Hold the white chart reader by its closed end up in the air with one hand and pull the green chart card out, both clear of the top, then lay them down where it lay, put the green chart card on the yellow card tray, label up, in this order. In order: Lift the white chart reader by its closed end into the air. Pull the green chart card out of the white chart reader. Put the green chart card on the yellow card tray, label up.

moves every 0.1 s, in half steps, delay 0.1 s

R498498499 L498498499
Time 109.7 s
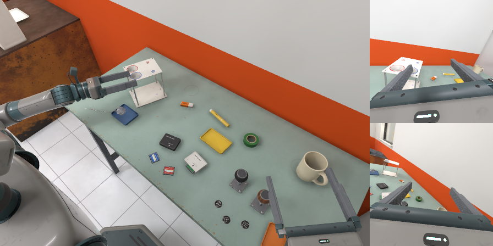C551 R564642321500507600597475502128e528699208 L439663443591507541541465416128e296679401

R500494498 L498494499
R500486498e500488500 L498486499e500488502
R500472498e500474500 L500472498e502476500
R498458499e498458500 L500458498e502460500
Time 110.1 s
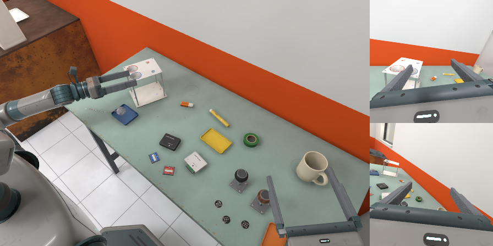C551 R564641321500507600597475502128e528698208 L439662443591507541541465416128e296678401

R498444499e502446500 L500444498e500446502
R498432499e508436500 L498432499e499436506
R498432499e508436500 L498432499e499436506
R498436499e504440501 L498436499e501440504
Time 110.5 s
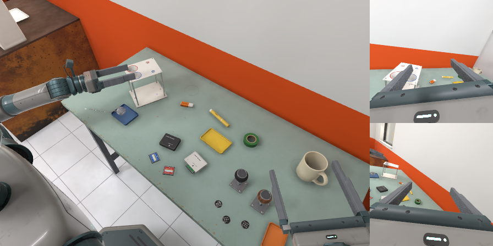C551 R564632321500507600597475502128e528690208 L439653443591507541541465416128e296671401

R498440499e500444502 L498442499e500444502
R500442498e500444502 L498442499e500444502
R500442498e500444502 L498442499e500444502
R500444498e500446500 L500444498e502446500
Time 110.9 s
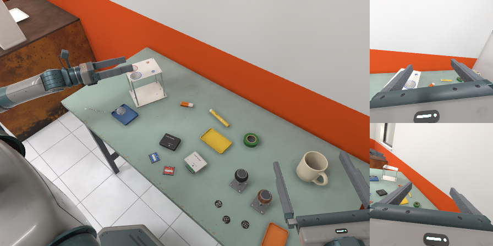C551 R564622321500507600597475502128e529681208 L439643443591507541541465416128e296661402

R498442499e500444500 L500442498e502444501
R498442499e500444500 L498442499e502444501
R498444499e500446500 L498444499e500444500
R498444499e500446502 L498444499e500446500
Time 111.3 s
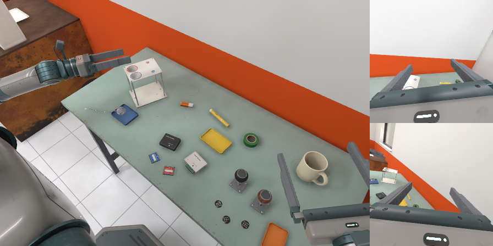C551 R564613321500507600597475502128e529672208 L439634443591507541541465416128e296652402

R498444499e500446502 L498444499e502446501
R498444499e500446502 L498444499e502448500
R500446498e498448500 L498446499e502448500
R500454498e494452501 L498454499e501452496
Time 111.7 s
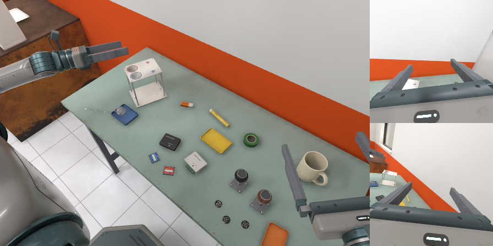C551 R564604321500507600597475502128e529663208 L439625443591507541541465416128e296643402

R500466498e492464502 L500466498e501464496
R498480499
hold
L498496499
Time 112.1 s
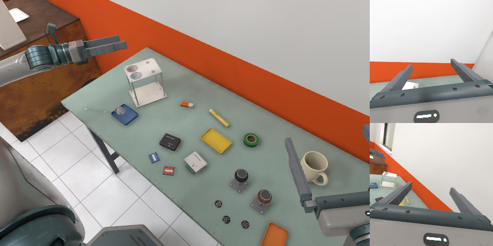C551 R564599321500507600597475502128e528656208 L439620443591507541541465416128e296637401

hold
L498496499
hold
hold
R495506503498502500500 L505506495500498500500
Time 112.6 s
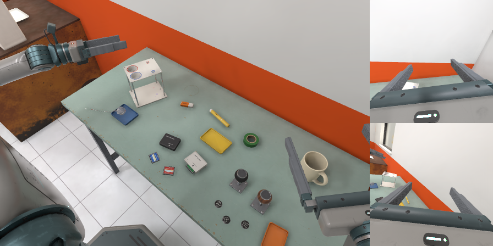C551 R564599321500507600597475502128e528656208 L439620443591507541541465416128e296636401

R486520512495506503500 L516520488500496500500
R477542522488512509500 L535540483500494500500
R467560533482516512500 L558556484500492500495
R461576542479522515500 L577568477500490500500e611638475
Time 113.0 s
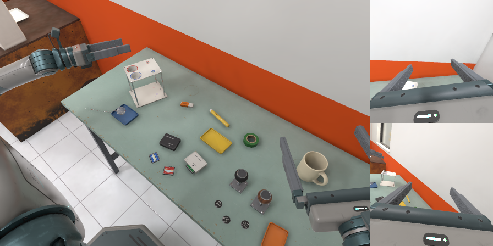C551 R562603323504511599598478499128e527656207 L442624441590507543543465417128e299642400

R458590549476524518497 L590574462500488500492e630650460
R462598554474526521500 L596574444500488502500e640646448
R469600559472526521496 L596570430501490506493e639628444
R476600563472528521500e523522569 L596566421500492510500e637606446
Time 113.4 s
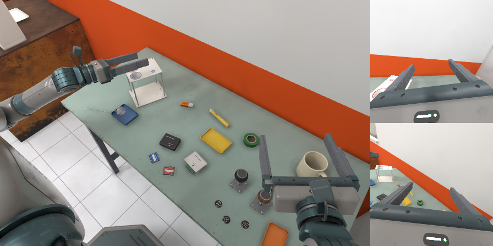C551 R556618332515526596598487488121e526656206 L456637436587507549548465420107e318665395

R481600568470528520496e526530592 L593564416500494516493e634588449
R479600573470528520500 L587562409501496520500e629574446
R471598575472528519496 L581560402501496522493
R458596574472528519500 L571558392501498520500
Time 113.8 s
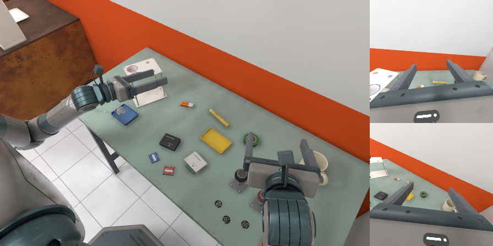C551 R553635343525543587597496474113e529661219 L471647422584515553554470421093e340681386

R447594570474526519497 L561556385501496520494
R435592563474526519500 L549554379501496520500e592550404
R424590553474526521496 L537556374499496521493e581546392
R416590543472526521500e466542623 L524556371499498521500e561538387
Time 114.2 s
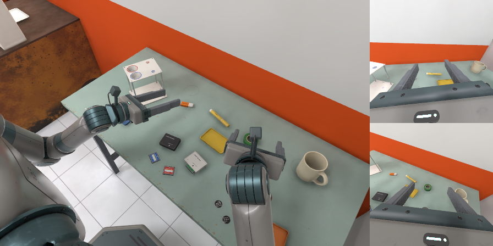C551 R545651355532558575592501460106e528669240 L482657404580524555559478423080e357690373

R409590534472524519497e483520601 L510558370499496521492
R405590525472524519500e505496581 L496560371499498521500
R406592519472526519496e519482570 L486564372497500523491
R410596518472526521500e523476571 L478568374498502525500
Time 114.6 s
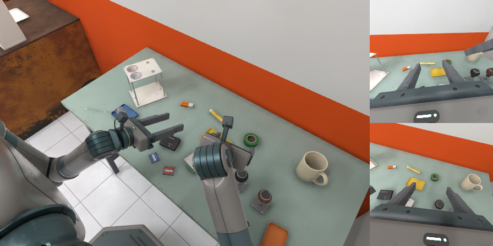C551 R530666360534572561585504447099e525674257 L483667383576533556563485424063e365696353

R415598523472526521496e521474579 L474574377498504527496
R423600531470526522500e519470588 L476576384498506527500
R427598538470526522500e515466595 L484576391498506527500
R434594541472526521500e508466595 L494568407498504525500
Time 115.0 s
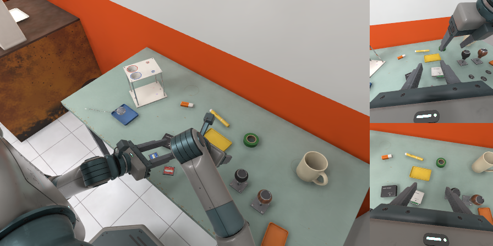C551 R517682365534584543575504434096e528670270 L480679364571544554563494423060e364698337

R438588540474526519500e503468590 L504556423498504519500
R446574533478522518500e500472578 L508538447499504515500
R458560529481518515500e501474564
R470540520e502480543
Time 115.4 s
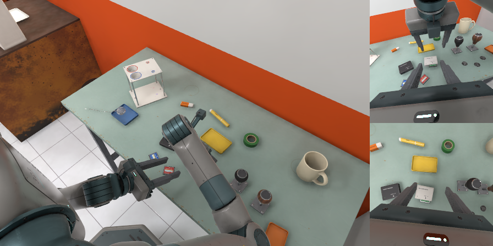C551 R508696371529592526565501424096e529665284 L481688352567552553562500422060e364697327

R482522511493506506500 L499502496498500500500
hold
hold
hold
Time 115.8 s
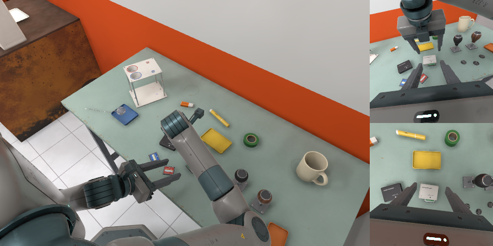C551 R505701373527594521562500421096e529663290 L481688351567553552562500421060e365697326

hold
hold
hold
R498496499
L496496499
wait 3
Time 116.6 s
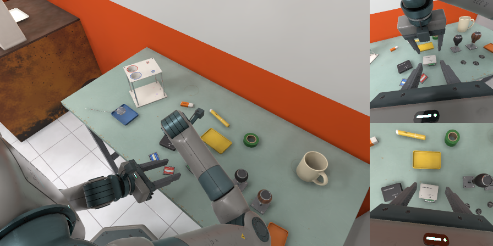C551 R505700373527594521562500421096e529662290 L481688351567553552562500421060e365697326

R495516503e508492500
R493534506e515486501
R493552506e518482500
R493560506e518482498
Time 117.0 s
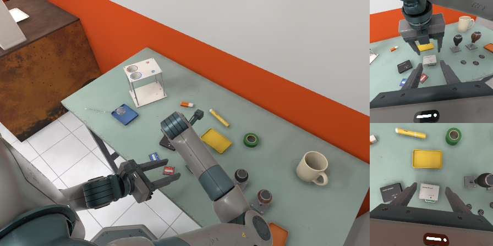C551 R505704373527594521562500421096e530662290 L481688351567553552562500421060e364697326

R495554503500500502500e514484499
R496544501e512486499
R498528500e513486501
Re513484503
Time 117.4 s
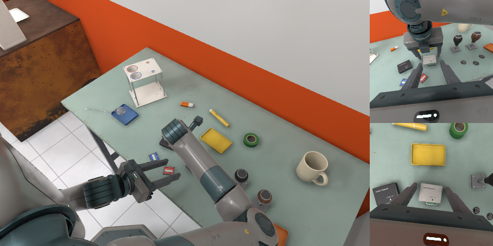C551 R504712374527594521562500421096e532659290 L481688351567553552562500421060e364697326

hold
hold
R498500499
R498498499500500500461
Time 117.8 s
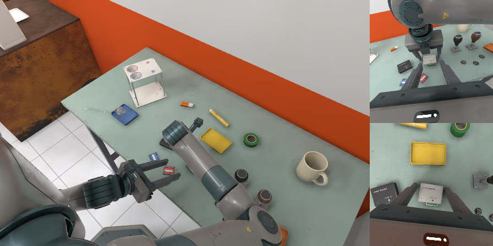C551 R504714374527594521562500421096e534657290 L481688351567553552562500421060e364697326

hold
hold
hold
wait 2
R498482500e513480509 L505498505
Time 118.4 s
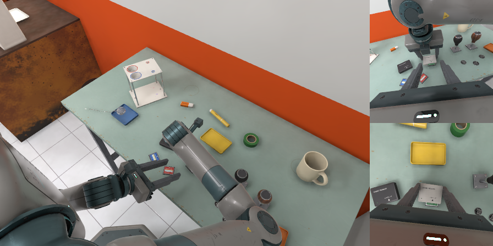C551 R504714374526594521562500421074e534657290 L481688351567553552562500421060e364697326

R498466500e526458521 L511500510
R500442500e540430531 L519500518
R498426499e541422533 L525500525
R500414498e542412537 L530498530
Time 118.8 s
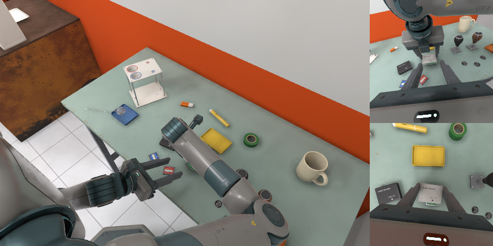C551 R504708374527594522562500421075e537652293 L483688353567553552562500421060e366698327

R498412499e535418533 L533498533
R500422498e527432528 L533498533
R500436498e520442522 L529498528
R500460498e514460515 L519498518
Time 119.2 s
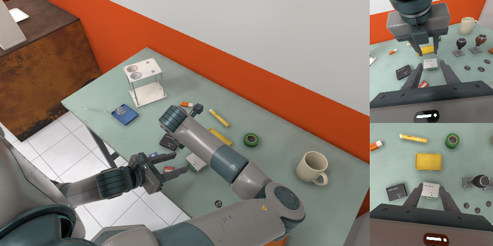C551 R504695374527594522562500421057e543639298 L488688358567553552562500421060e371698331

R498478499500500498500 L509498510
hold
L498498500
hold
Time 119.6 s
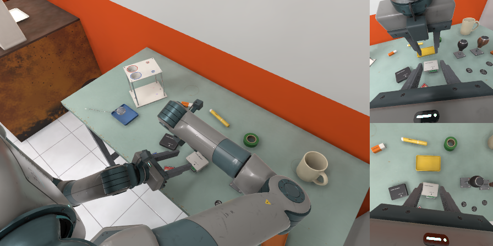C551 R504691374527594521562500421057e545634300 L490688360567553552562500421060e374698333

R498502500500500500539 L495498497
R500518502 L485500489
R503540503 L473500480
R505564505 L462502472
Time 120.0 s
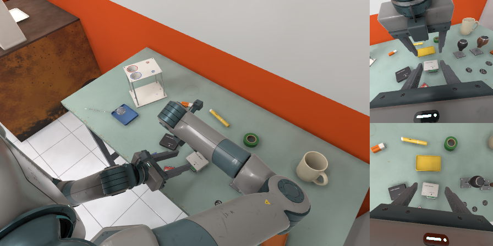C551 R504693374527594521562500421096e545634300 L489688360567553552562500421060e373698333

R505580505 L458502469
R505586505500500500500 L460502472
R503580503 L468502477
R500564502 L480500486
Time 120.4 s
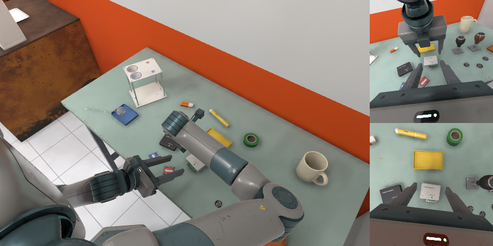C551 R505706375527594521562500421096e543640298 L483689355567553552562500421060e367698330

R498548500
R498528500
R498514500
L498498499
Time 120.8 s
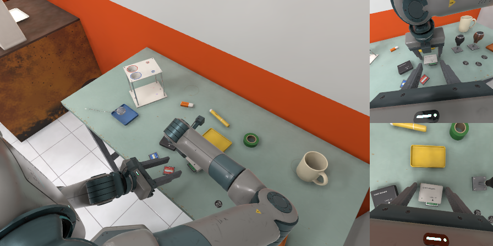C551 R506713376527594521562500421096e541644296 L481689354567553552562500421060e365698329

hold
R498498499500500500461
hold
hold
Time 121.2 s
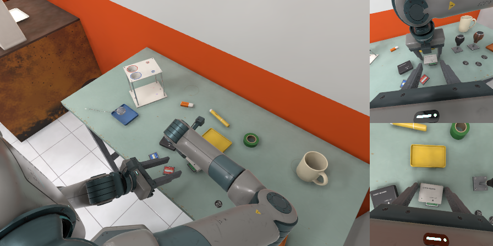C551 R506714376527594521562500421091e540645296 L481689354567553552562500421060e365698329

hold
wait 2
R500482498 L503498503
R500466498 L511498510
R500442500e515468511 L518498516
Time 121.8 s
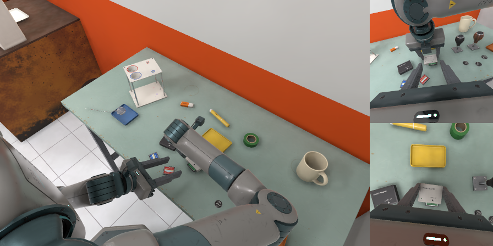C551 R506713376527594521562500421074e540645296 L482689354567553552562500421060e365698329

R498426500 L526498521
R498414500 L533496527
R498410499 L538494530
R500420498 L536496528
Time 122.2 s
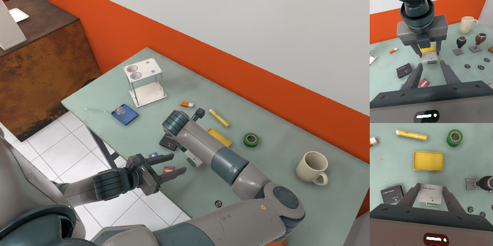C551 R506701376527594521562500421074e543639298 L486689358567553552562500421060e369698331

R500436498 L531496525
R498458500 L518498516
L510496508
hold
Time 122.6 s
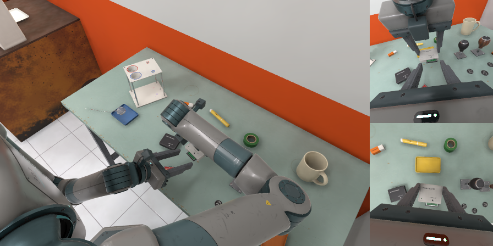C551 R506692376527594521562500421074e545634299 L491689362567553552562500421060e375698334

R498496499
hold
hold
L506500507500498500500
L515502513
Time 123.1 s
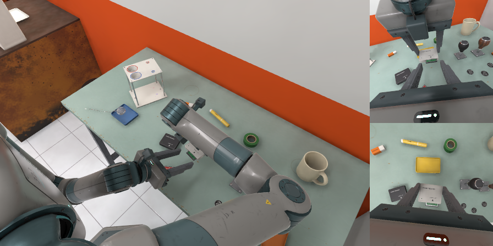C551 R506691376527594521562500421074e545634300 L492688362567553552562500421060e375698335

L523504519500496502500e525498502
L525504519
L520500516
L515500513
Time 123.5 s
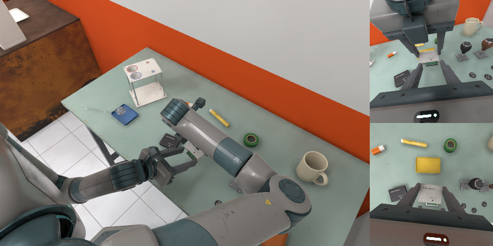C551 R506691376527594521562500421074e545634300 L495689365565553554563500423060e379697335

L508498508
L503498505
L500498502
hold
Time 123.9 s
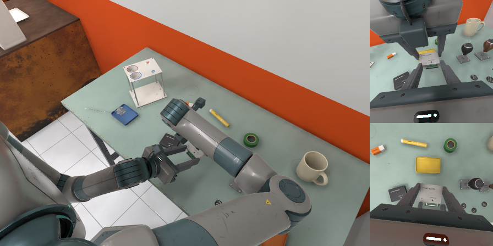C551 R506691376527594521562500421074e545634300 L497689366565554554563501423060e381697336

L500498500501500498464
hold
L498498499
L496498499500500500500
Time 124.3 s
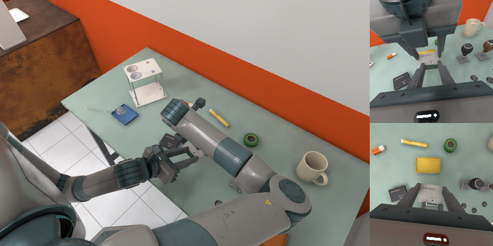C551 R506691376527594521562500421074e545634300 L497689366566553554563500423042e381697336

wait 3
L493498496
L488498493
L483498488
L480498484
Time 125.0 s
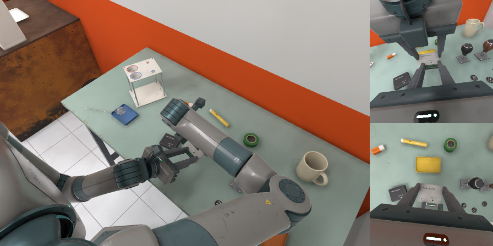C551 R505691375526594521562500421074e545634300 L497689366566553554563500423042e380697336

L474500479
L467500473
L457500465
L447498459
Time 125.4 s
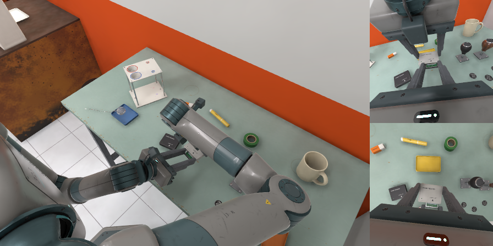C551 R505691375526594521562500421074e545634300 L494689364566552554563500422042e377697335

L439498451
L431498445
L432498448e438498457
L442498456
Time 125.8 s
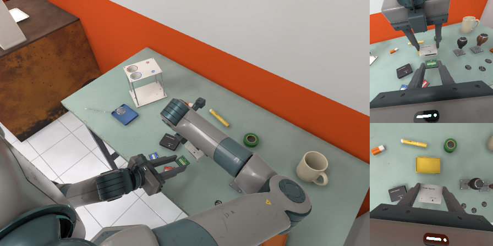C551 R506691376527594521562500421074e545634300 L485689356566553554563500422042e369698330

L462500470
L480498484
hold
hold
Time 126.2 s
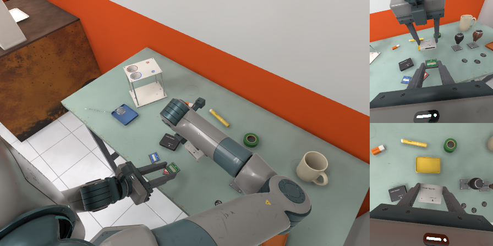C551 R506691376527594521562500421074e545634300 L478689351566553554563500423042e362697325

hold
hold
R495518497
R490540494
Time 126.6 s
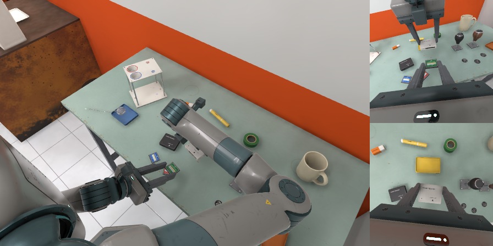C551 R506691376527594521562500421074e545634300 L478689351566553554563500423042e362697325

R488568493
R488584493
R490586492e484540485
R492580494
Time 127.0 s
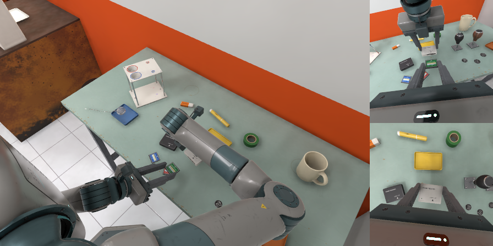C551 R504702375527594521562500421074e543639298 L478689351566553554563500423042e362697325

R495562497
R497546497
R498526499
R498514499500502500517
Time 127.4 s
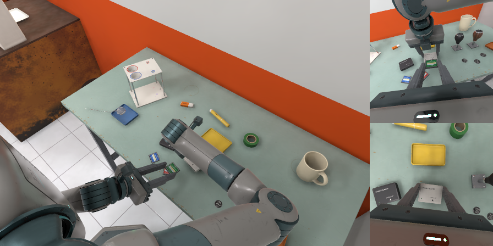C551 R504712374527594521562500421074e541644296 L478689351566553554563500423042e362697325

hold
hold
hold
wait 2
R501470498
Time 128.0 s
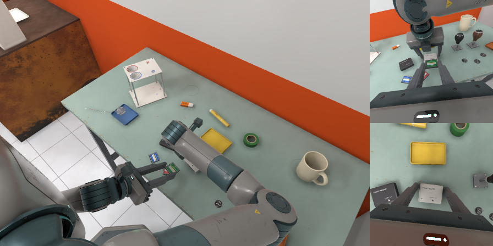C551 R504714374527594521561500421091e540645296 L478689351566553554563500423042e362697325

R509440496502498500500 L500500502
R525404494507496494500 L512500514
R543384492512492489500e543438481 L528498532
R563376489516490482500e552428467 L550498556
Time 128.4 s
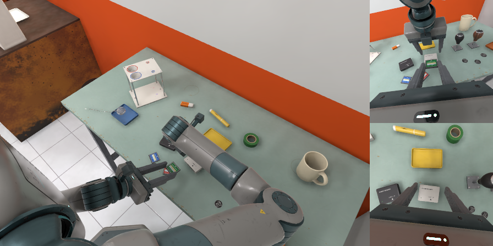C551 R506704374528593523562501422091e543642295 L479689352566553554563500423042e362697325

R581378485521488476500e557426447 L570498576
R592384482523486474500e559428428 L584498591
R600388480524484474500e555430413 L592500601500502500500
R602388480524484474500e552432401 L595504605499506502500
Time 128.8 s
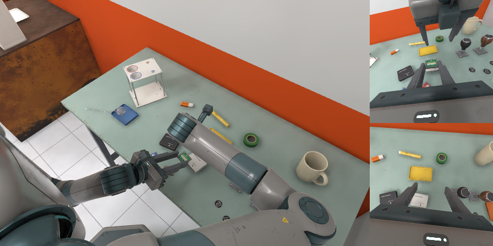C551 R519685371537586536568501426091e551630288 L490690364565553554563501423042e372698333

R602388480524484474500e547434394 L595510605497512503500
R600390478524486474500e539438390 L595522603495516505500
R596394479525486475500e529440390 L592534601495518503500
R582406482522488478500 L587548594495516505500
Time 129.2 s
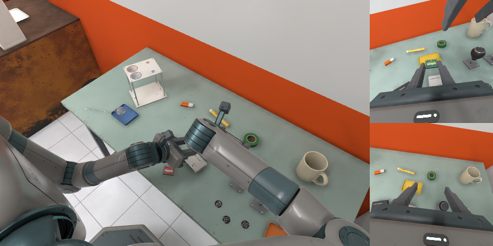C551 R536668368545574550574501433091e559619272 L506692381567555549559501419042e385696348

R565424486516490482500 L576558585495516503500
R541450490511494487500 L560558568495514503500
L543550551497512503500e519482547
L524534531e512490524
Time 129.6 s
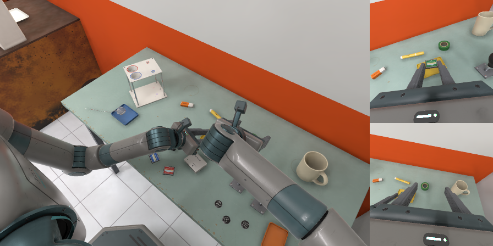C551 R547656366548565559577500437091e562612258 L519701394569558542552500415042e392691363

Le506496509
R498498499500500500500
hold
hold
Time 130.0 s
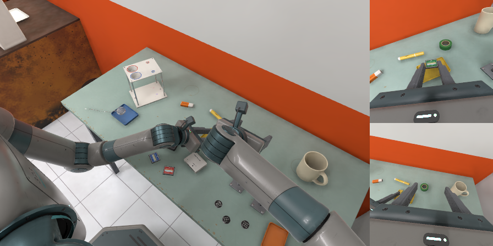C551 R547656366549564559578500437091e562612256 L521704397570559540550500413042e393690365

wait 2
R496496501
hold
R494496501
hold
R496498501
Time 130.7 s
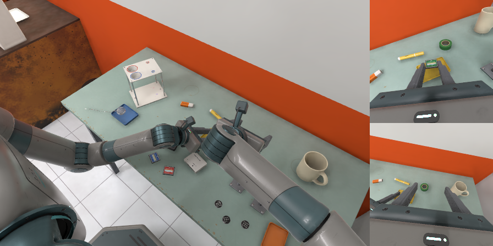C551 R547656366548564559578500437091e562612256 L521704397570559540550500413042e393690365

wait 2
L498510500
L498522500
L498532500
L498532499
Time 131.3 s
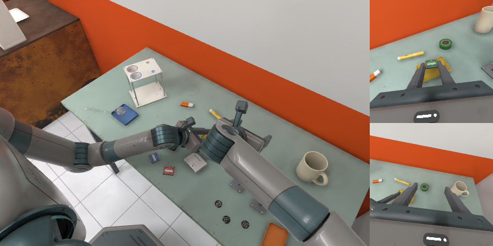C551 R547656366548564559578500437091e562612256 L521706397570559540550500413042e392690365

L498526499
L498520499
L498512500
hold
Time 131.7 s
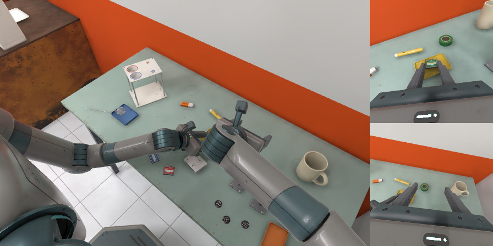C551 R547656366548564559578500437091e562612256 L521711396570559540550500413042e391691365

hold
hold
hold
L498498500500500500510
hold
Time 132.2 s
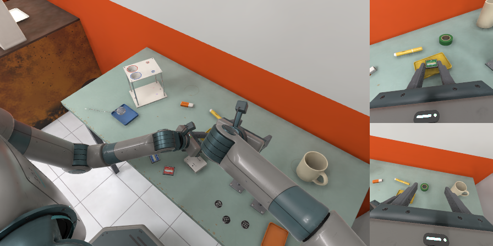C551 R547656366548564559578500437091e562612256 L521712397570559540550500413042e391691365

hold
hold
L496486499
L496468499
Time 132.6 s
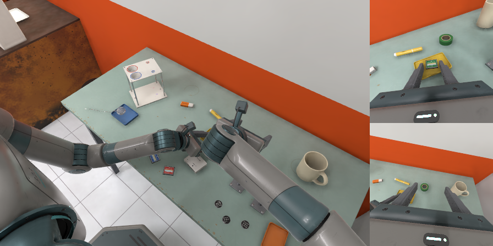C551 R547656366548564559578500437091e562612256 L522712397570559540550500413052e391691365

L491442496e510496506
L481416490e510496506
L464400480500500500521
L445392468
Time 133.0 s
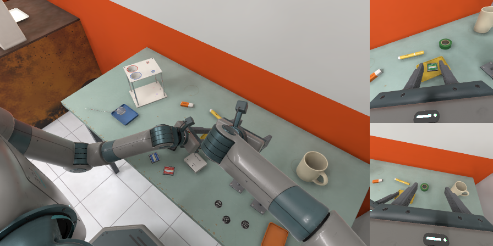C551 R547656366548564559578500437091e562612256 L520703396570559540550500413052e392690365

L436400464500500500538e488496519
L436414464
L451438475
L470464485
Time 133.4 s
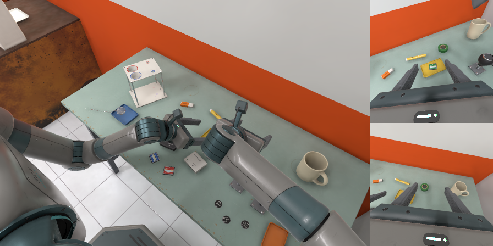C551 R547656366548564559578500437091e562612256 L511687390570559540550500413090e390690367

hold
hold
hold
hold
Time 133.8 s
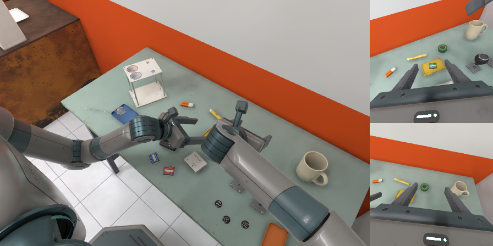C551 R547656366548564559578500437091e562612256 L508684389570559540550500413090e390690368

hold
hold
hold
hold
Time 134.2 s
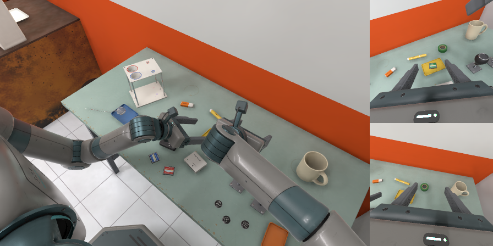C551 R547656366548564559578500437091e562612256 L508684389570559540550500413090e390690368

hold
hold
hold
hold
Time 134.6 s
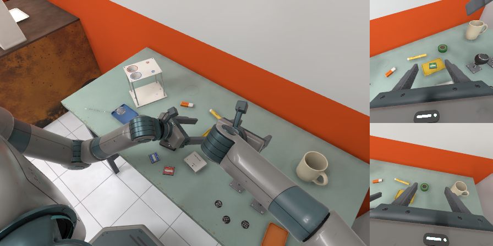C551 R547656366548564559578500437091e562612256 L508684389570559540550500413090e390690368

done
